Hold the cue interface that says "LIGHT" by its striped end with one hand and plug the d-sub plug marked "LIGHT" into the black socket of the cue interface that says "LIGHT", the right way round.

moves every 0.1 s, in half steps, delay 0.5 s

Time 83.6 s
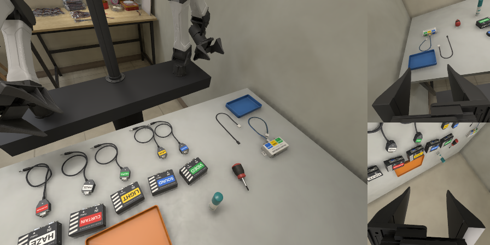C548 R421589320580544460559438551075 L541591434550549428414520453075

hold
R503500497504502501500 L499502489504508501500
R506500493510504501500 L498504472508518502500
R514502488520508502500 L495508448516536503500
R523500480529512502500 L489514426527556502500
R531498472537518503500 L485522410537570503500
R536496463543522504500 L483528403546580501500
R540498456546528506500 L482532405551584497500
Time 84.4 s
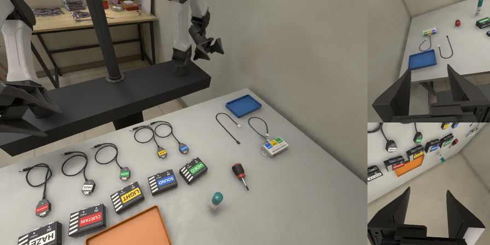C548 R421589320581544461559438551075 L541591434550549428414520454075

R542500452548530506500 L486534408554586493500
R542502450548532508500 L488536413556584488500
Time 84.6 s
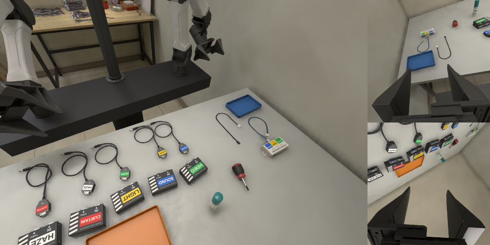C548 R421590320580546462560437549075 L541591431545550426411519459075

R542506450550534509500 L491536418558584482500
R543512452551536511500 L492538421557584475500
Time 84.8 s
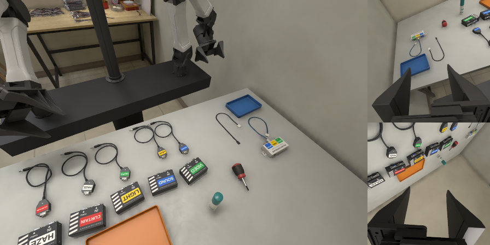C548 R423591320579550465561433543075 L539592424532554422405521475075

R542518456552536514500 L490542422557584469500
R541524460552538515500 L489546424555584464500
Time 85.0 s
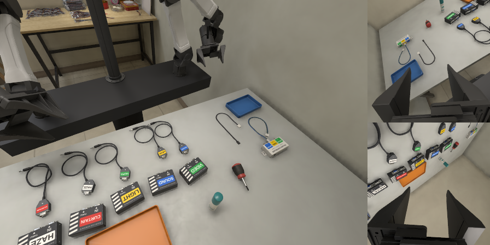C548 R425592318577554468563430534075 L536593416515561422403523499075

R541528462553538518500 L489548424552584457500
R541532462553540520500 L489548426548584452500
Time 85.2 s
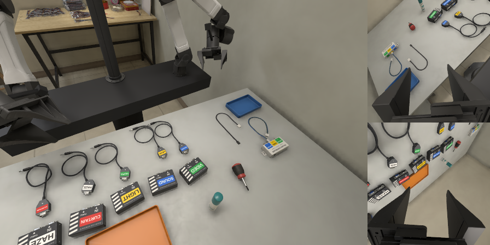C548 R428592316575559470566428523075 L533595409498568427406524524075

R541536462550540521500 L487546423543586446500
R543540463549540525500 L484544422537586440500
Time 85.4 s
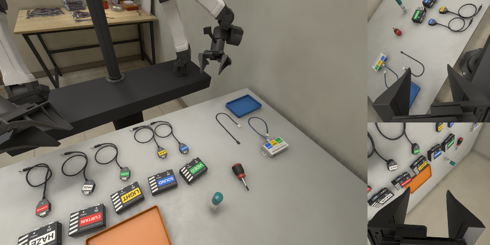C548 R431593312572563472568428512075 L531596403486576436415524547075

R542544465548540527500 L479542416532588434500
R543550463548542529500 L474542411525588430500
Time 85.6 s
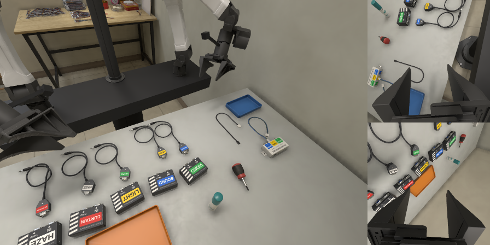C548 R434594310569568474570429500075 L529599397479583448428523566075

R541552462545542530500 L469544403518590426500
R539558461545544532500 L465546394510590424500
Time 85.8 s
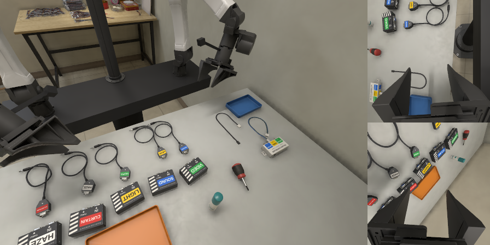C548 R437596307565573478572432487075 L526601391476589462446521582075

R536564463542544535500 L462546384502590423480
R536568463539544537500 L454544374492588422500
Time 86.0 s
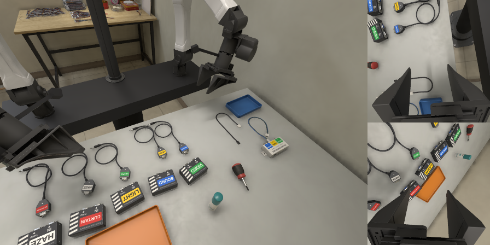C548 R440598305560577481573437476075 L523604386479594474466518592075

R536572465539544539500 L446540361481588423500
R535574467536544540500 L432536352472588427500
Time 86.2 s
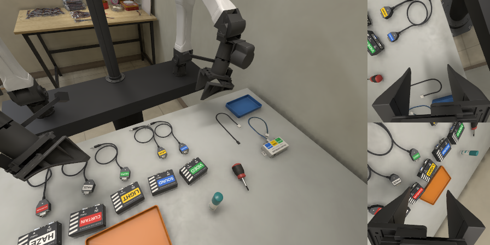C548 R443601302555582485574443465075 L520607380486598483488515598075

R535578467534542541500 L421534345462586430500
R532576470529540542500 L416532348458582437500
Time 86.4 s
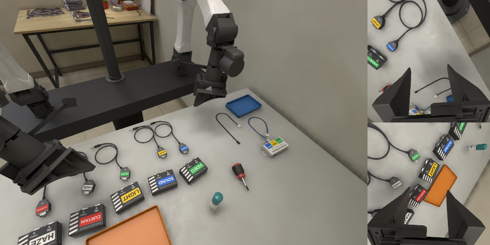C548 R446604299549586488574451454075 L516609374497599489511512599075

R526572475524536538500 L418528356453574446500
R520564483521532535500 L430520372454562457500
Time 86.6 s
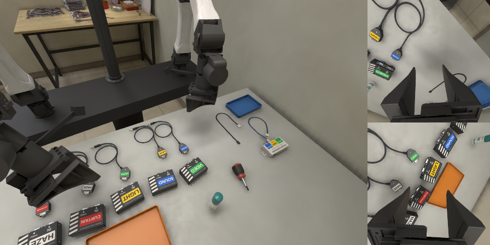C548 R449608296543590492573460444075 L511613367509599489532508594055

R512554489516528532500 L443514391458548467500
R506542493 L462510418468534476500
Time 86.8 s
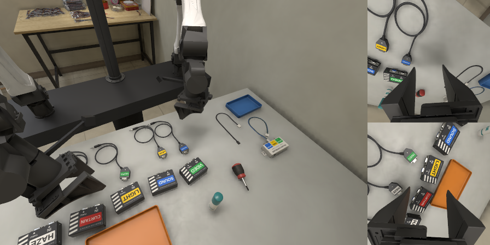C548 R452612294536593496570469436075 L506616360520596483551504586055

L480512448
L494514471489512486500
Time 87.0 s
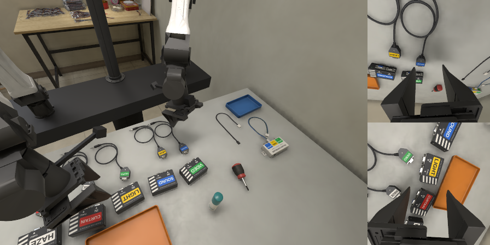C548 R455616291529596499567479429075 L499619352528592472568502574055

R498514501503506509500
hold
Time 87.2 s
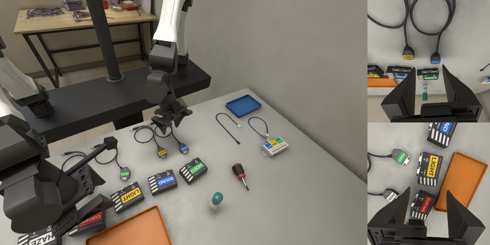C548 R458620289523597502563486424075 L492621344531586459579501562055

hold
R502518501505502506500 L499528502
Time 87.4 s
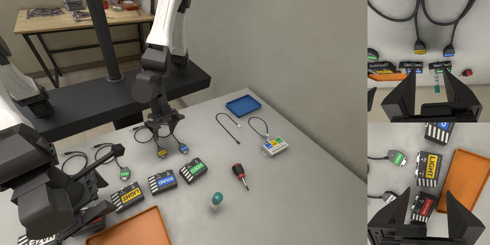C548 R459623288518598503560492420075 L488621337530580448584502553055

R501528502504502507500 L500542500
R501544502508502509500 L498560493502502494500
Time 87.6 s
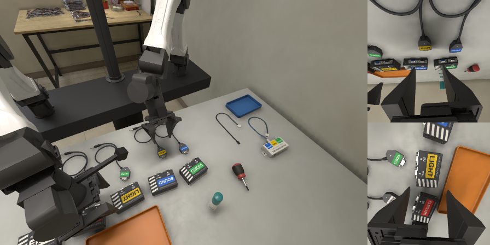C548 R458624288515599504558494419075 L487621334530577444586503550055

R499558502509504511500 L498578485498502491500
R499574502509504513500 L499590483497502491500
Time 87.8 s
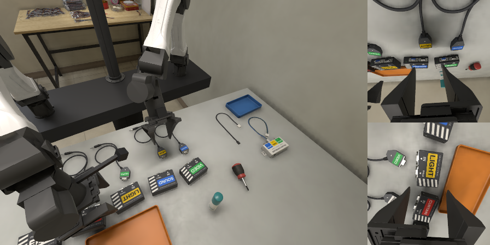C548 R458624288515599504557495418075 L487620333531576442587503550055

R499588504 L498598485
R499584504504502507500 L498592493498504493500
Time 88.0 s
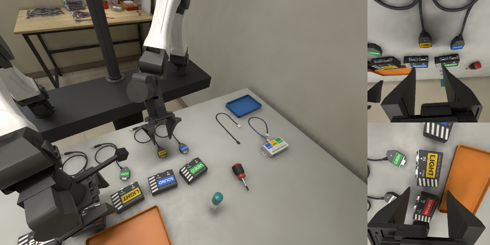C548 R458624288514599504557495418075 L487620333531575442587502550055

R499572504503500505500 L499578502502504494500
R499556504501500504500 L500558508
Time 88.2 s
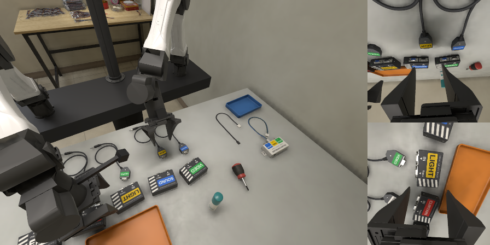C548 R458625288514599505557497418075 L487622332531575442587502550055

R496542507503500505460 L502540509504502495460
R495534509503500505460 L502528509503502497460
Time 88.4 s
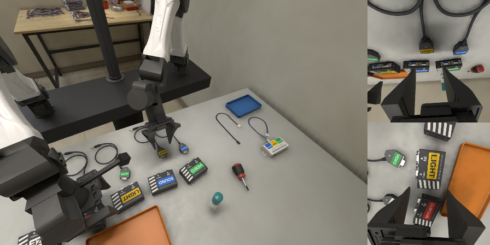C548 R458629288512599508556500417075 L487627331532575442587501550055

R495530509503500505460 L503526511506502495460
R495528511503500505460 L504526514506502495490
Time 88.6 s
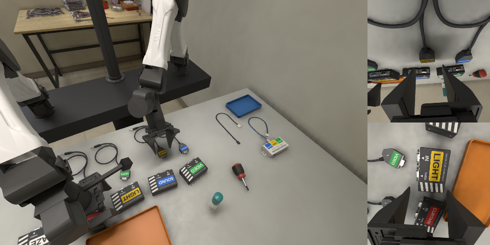C548 R457634289509599510556503417075 L487633331533575442587500549055

R495528511503500505490 L504526516506502495490
R495528511503500505490 L504526516506500495490
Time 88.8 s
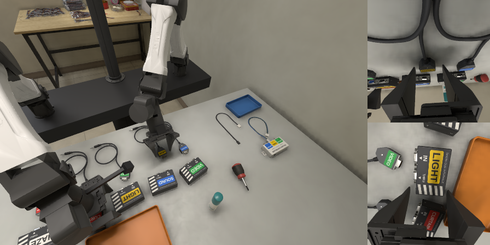C548 R458637288510599510556503417075 L487637331533575443587499549055

R495528511503500505490
hold
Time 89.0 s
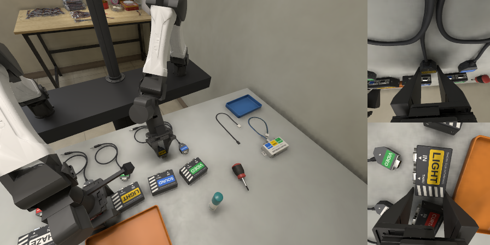C548 R458638288510599509556502417055 L487638331533574442587500549031

hold
R503484503500500500500 L498484506501502496500
R512448495495502494500 L494444500499504498500
R510438501497506495500 L487420496
R511436505495510496500 L476404491501508496500
R523430499490520493500 L458420465499510496500
R539428489481528486500 L442450437497512495500
R540436491481530486500 L434482426500512494500
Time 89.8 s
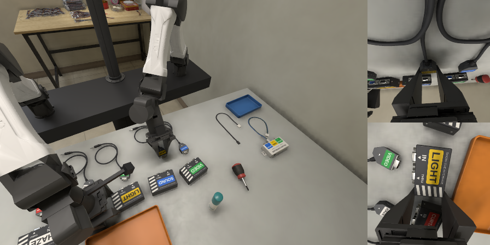C548 R458638288510599509556502417055 L487638331533574441587500549030

R537450494483528489500 L434512426502512492500
R533460495484522489500 L438534434509512492500
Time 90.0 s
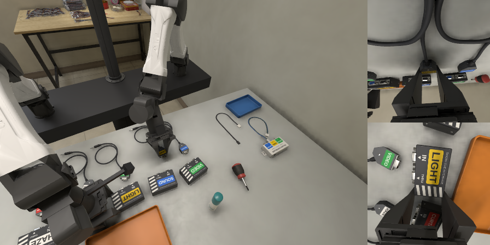C548 R458637288510599510556503417055 L487637331533575442587499548030

R526466497 L445538440511512491500
R520468497490508493500 L451528440509510492500
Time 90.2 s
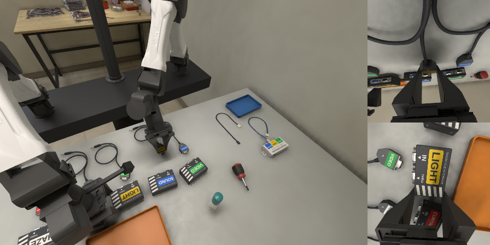C548 R458635288510599509554503416055 L486632331532575442588499547030

R515470498 L456514439504510495500
L465508448501510498500
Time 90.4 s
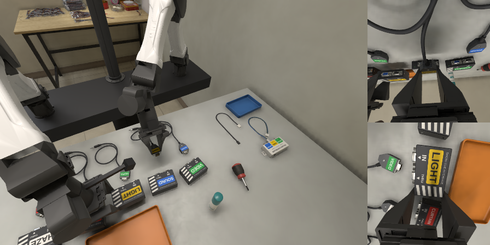C548 R460631288512599506549499413055 L481626324530573438589501545030

L475508463501508498500
hold
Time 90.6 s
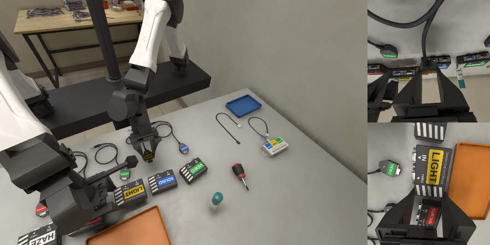C548 R461630289513599503545497411055 L476627319529572437590501543030

hold
L490516497504504499500
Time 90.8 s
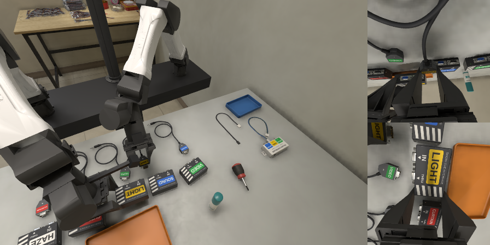C548 R462630289513599502542496410055 L472629314528573438591499541030

hold
hold
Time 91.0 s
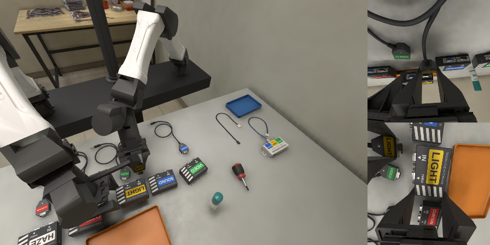C548 R462630289513599502542496409055 L470629309527572436592500539030

hold
R505476504497500497500 L490506491498502501500
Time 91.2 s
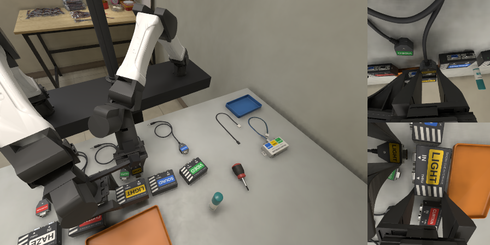C548 R462630290513599502542496409055 L469628307527572436592500539030

R499482510500500500500 L488500484493502502500
R497482511502496501500 L487500481492500506500
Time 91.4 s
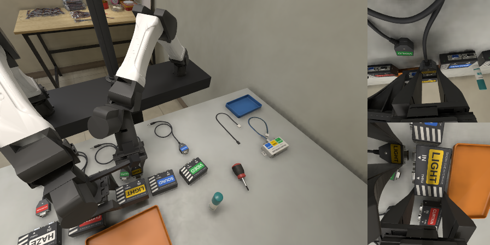C548 R462630290513599502542496409055 L469629307527572436592500538030

R496484513502494501500 L487498481491498508500
R491486524506490502500 L491492474488494507500
R487488536509488505500 L495486469486494506500
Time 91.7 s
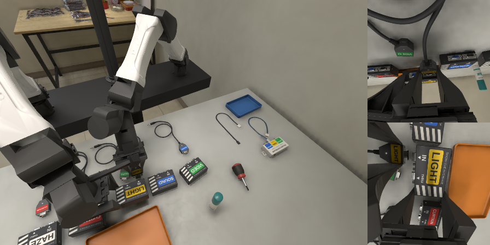C548 R462630290513599502542496409055 L469629307527572436592500538030

R489488536 L497484470486494506500
hold
R490488534
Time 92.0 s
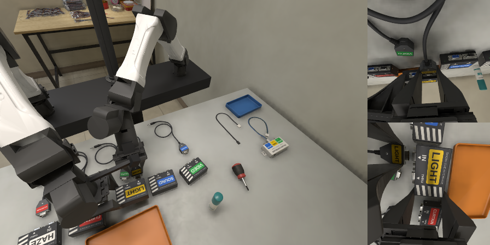C548 R462630290513599502542497409055 L469629307527571435592500538030

hold
R489490536510490503500 L497482470486496504500
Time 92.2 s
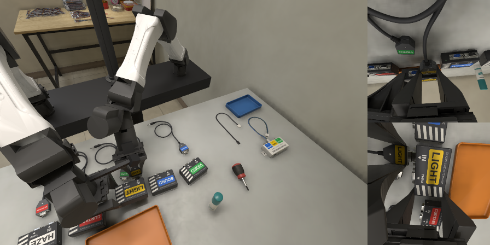C548 R461630290512599503543498410055 L468628306526571435592502539030

R481498549517490507500 L505470464482494503500
R467508569526488512500 L517452451475490501500
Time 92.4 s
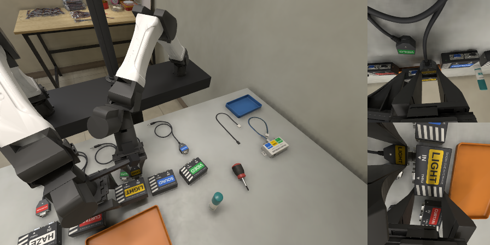C548 R461630291512599503543498410055 L469628306527571435592502540030

R441514614543480523500 L533418424460484501500
R411514663565470534500 L550380394441474501500
R381504717586460547500 L574336364422464502500
R351488768610452558500 L599292337401454504500
R329468808631446566500 L623252320384444503500
R311450838647440575500 L641218306371438505500
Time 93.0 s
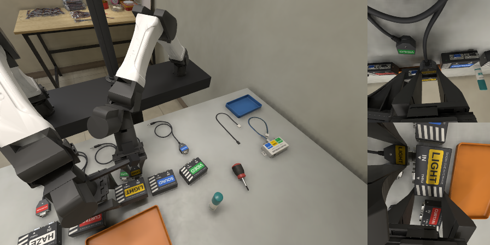C548 R461630291511599504543499410055 L469628306527571435592502540030

R308444841649440576500 L644212305367436504500
R317446825641442572500 L636222309372438503500
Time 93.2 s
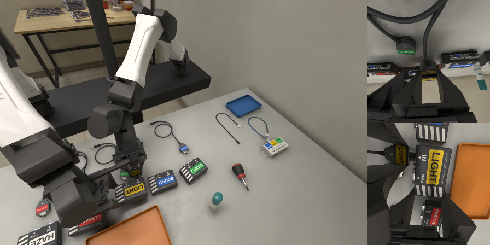C548 R460630292511599505544499410055 L470628306527571435591502540030

R351472768612452559500 L606276335394452504500
R388498700581464543500 L569336366422468504500
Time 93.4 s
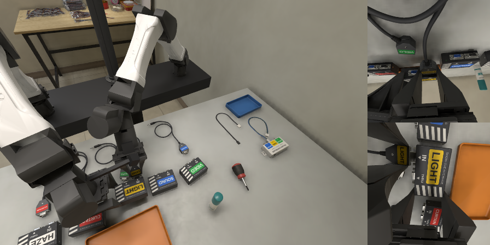C548 R460630292511599506544500410055 L470628306528570435591502541030

R426508628550476528500 L538390409447480503500
R464508558522488511500 L510442453472492502500
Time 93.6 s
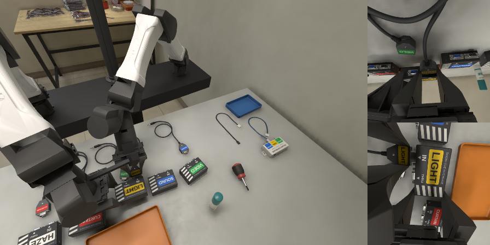C548 R459631294509599508545503411055 L471627305528570434591502542030

R503490489495502494500 L492488498498502501500
R529474438476510482500 L480522534516508501500
R525476451481508486500 L485516523510506501500
R513484477490502493500 L494502505502502501500
R511488491493500494500 L498498499500500500500
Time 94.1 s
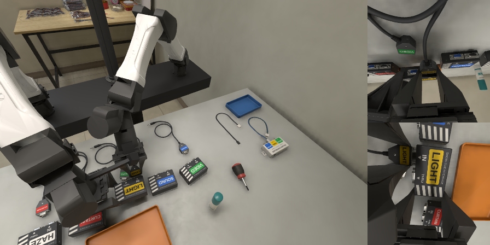C548 R459631294509599507544503410055 L470627305528570434591502541030

hold
L501496496
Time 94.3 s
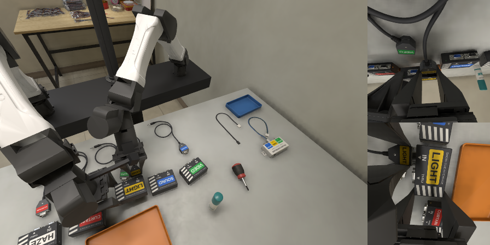C548 R460631293511599507544501410055 L469628306527571435592502540030

R509488492
hold
L499496498500500500514
R511488493495500494500
hold
R510488495 L498486508
R509490497499498496500 L494474519
R506500495505494497500 L499458539500498500500
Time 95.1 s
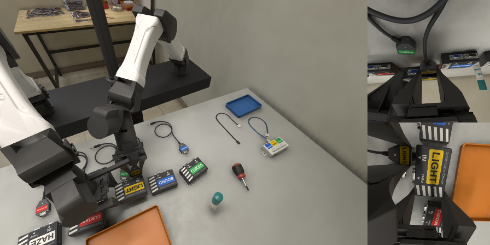C548 R460630292511599505543500410055 L469628306527571435592502540030

R504512493511490497500 L505442560
R509522490513486498500 L522426571496500501500
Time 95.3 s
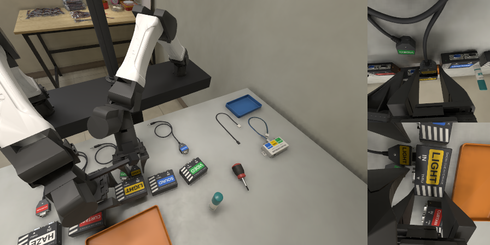C548 R460630292512599505543500410055 L469628306527571435592502539044

R513534485514484496500 L538416570491502503500
R508552479 L558422572491504502500
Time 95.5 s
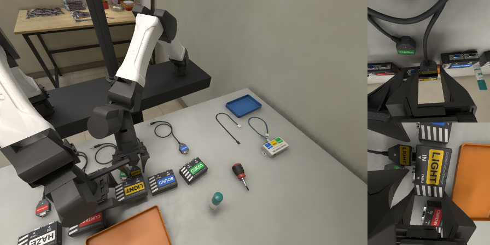C548 R460630292512599505543499410055 L469628306527571435592502539044

R503560484506494495500 L571434569
R502552494506498495500 L576446567
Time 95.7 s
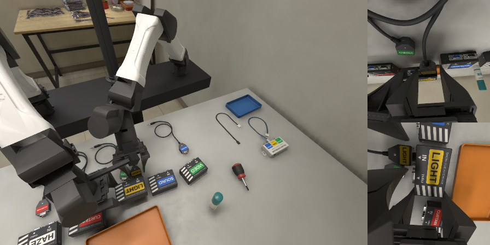C548 R460630291512599505543500410055 L469628308527571435592501539044

R506540500 L580454568496504501500
R508530500502500494500 L572458565
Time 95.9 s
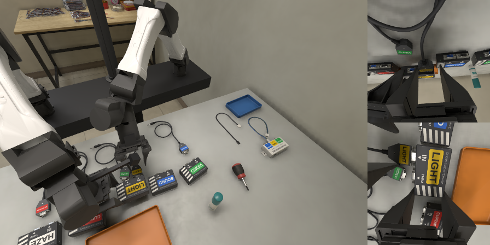C548 R461631291512599508546502411055 L470625313526572436592501539044

R503530505505500497515 L559460560496504501500
R495534509506500502500 L548462548496502501500
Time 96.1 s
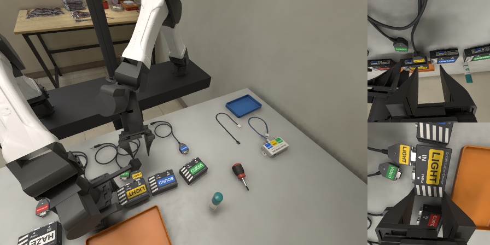C548 R461635290511599510548503412055 L473620319526571435592502539044

R493536510 L537468536
R490534512507500504500 L526476525
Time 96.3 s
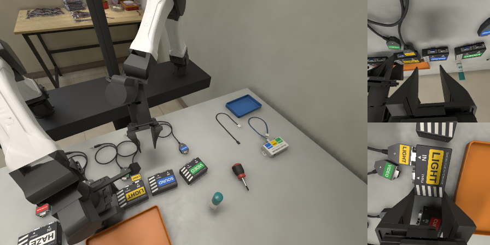C548 R460638289510599511548504412055 L479617324527571435592502539044

R490530512
hold
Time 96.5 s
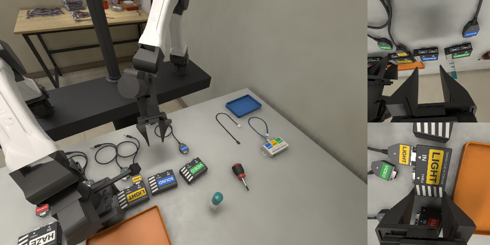C548 R461638289511599510548503412055 L484615329527571435592501540044

hold
R499490498500500500500
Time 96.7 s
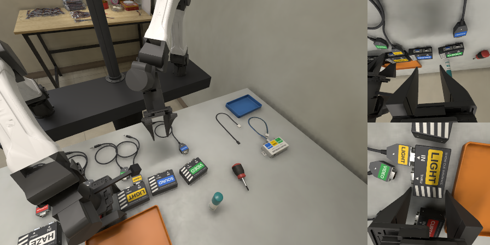C548 R462639289512599510548503412070 L488613332527571435592501540044

R504458487497500497500
R502432486499500498500
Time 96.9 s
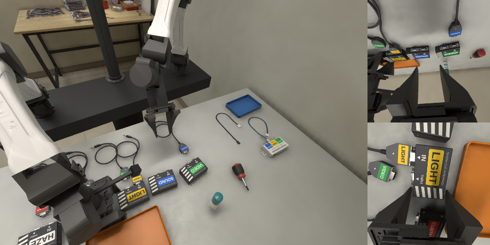C548 R461639289511599510548503412070 L489612334527571435592502540044

R500410487
R500394485489502486500
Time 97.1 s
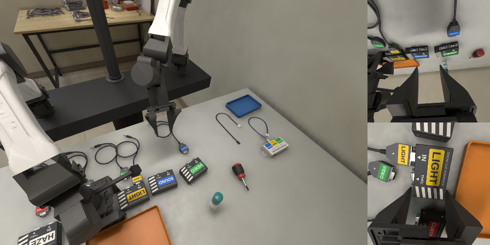C548 R461640289511599510548504412070 L490612334527571435592501540044

R497386491476506474500
R487378502465508462500
R473384519457510454500
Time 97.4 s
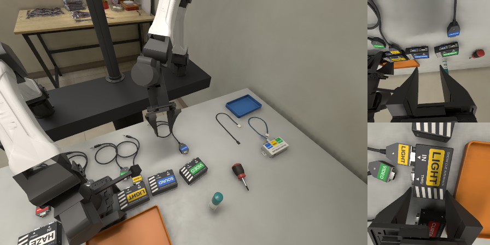C548 R461639289511599510548504412070 L490612334527571435592501539044

R461408534
R455432539476508470500
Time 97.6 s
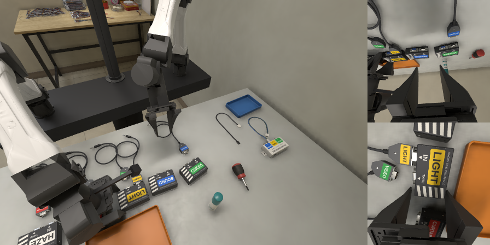C548 R461638289510599511548505412070 L490612334527571435592501539044

R467454526
hold
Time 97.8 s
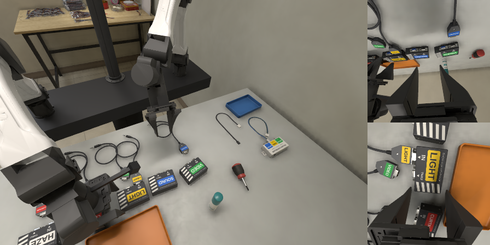C548 R461632288513599509548501412070 L490612334527571435592501539044

hold
hold
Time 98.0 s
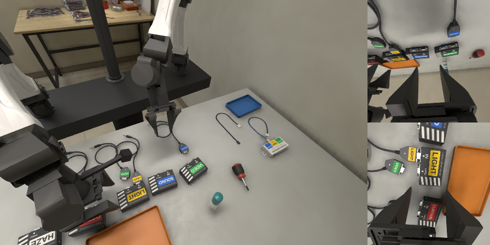C548 R458624290519598502547492412070 L490612334527571435592501539044

hold
R503486497
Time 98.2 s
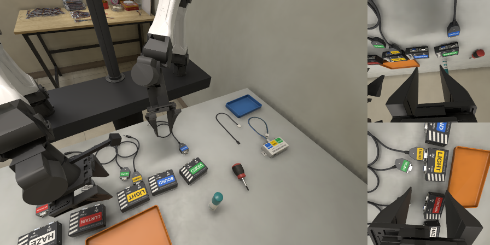C548 R454619295526597495545483412070 L490612334527571435592501539044

hold
hold
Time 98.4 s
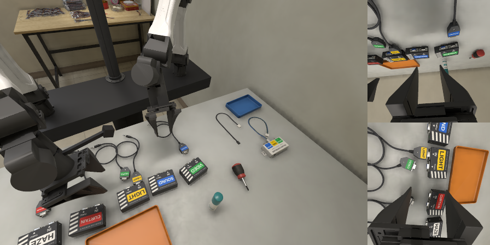C548 R452617296528596492543480412070 L490612334527571435592501539044

hold
hold
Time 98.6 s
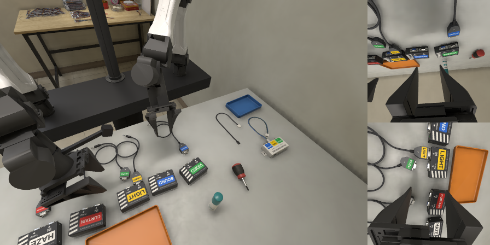C548 R452617296529595492543479412070 L490612335527571435592501539044

hold
hold
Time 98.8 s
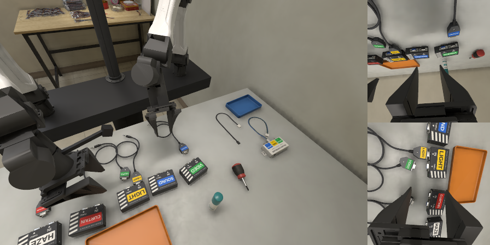C548 R452617296529595491543479412070 L490612335527571435592501539044

hold
hold
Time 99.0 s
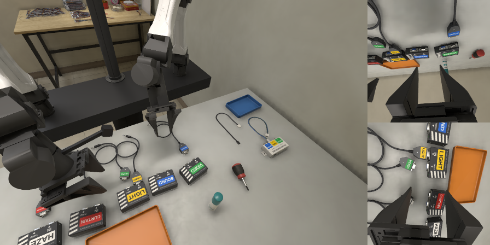C548 R452617296529595491543479412070 L490612335527571435592501539044

hold
hold
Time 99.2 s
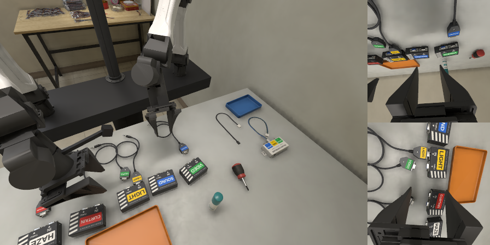C548 R452617296529595491543479412070 L490612335527571435592501539044

hold
hold
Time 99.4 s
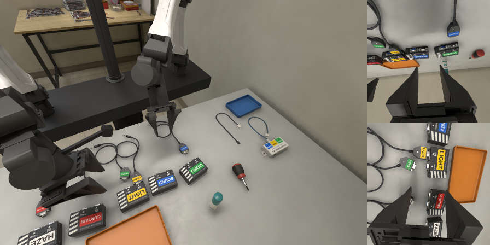C548 R452617296529595491543479412070 L490612335527571435592501539044

done
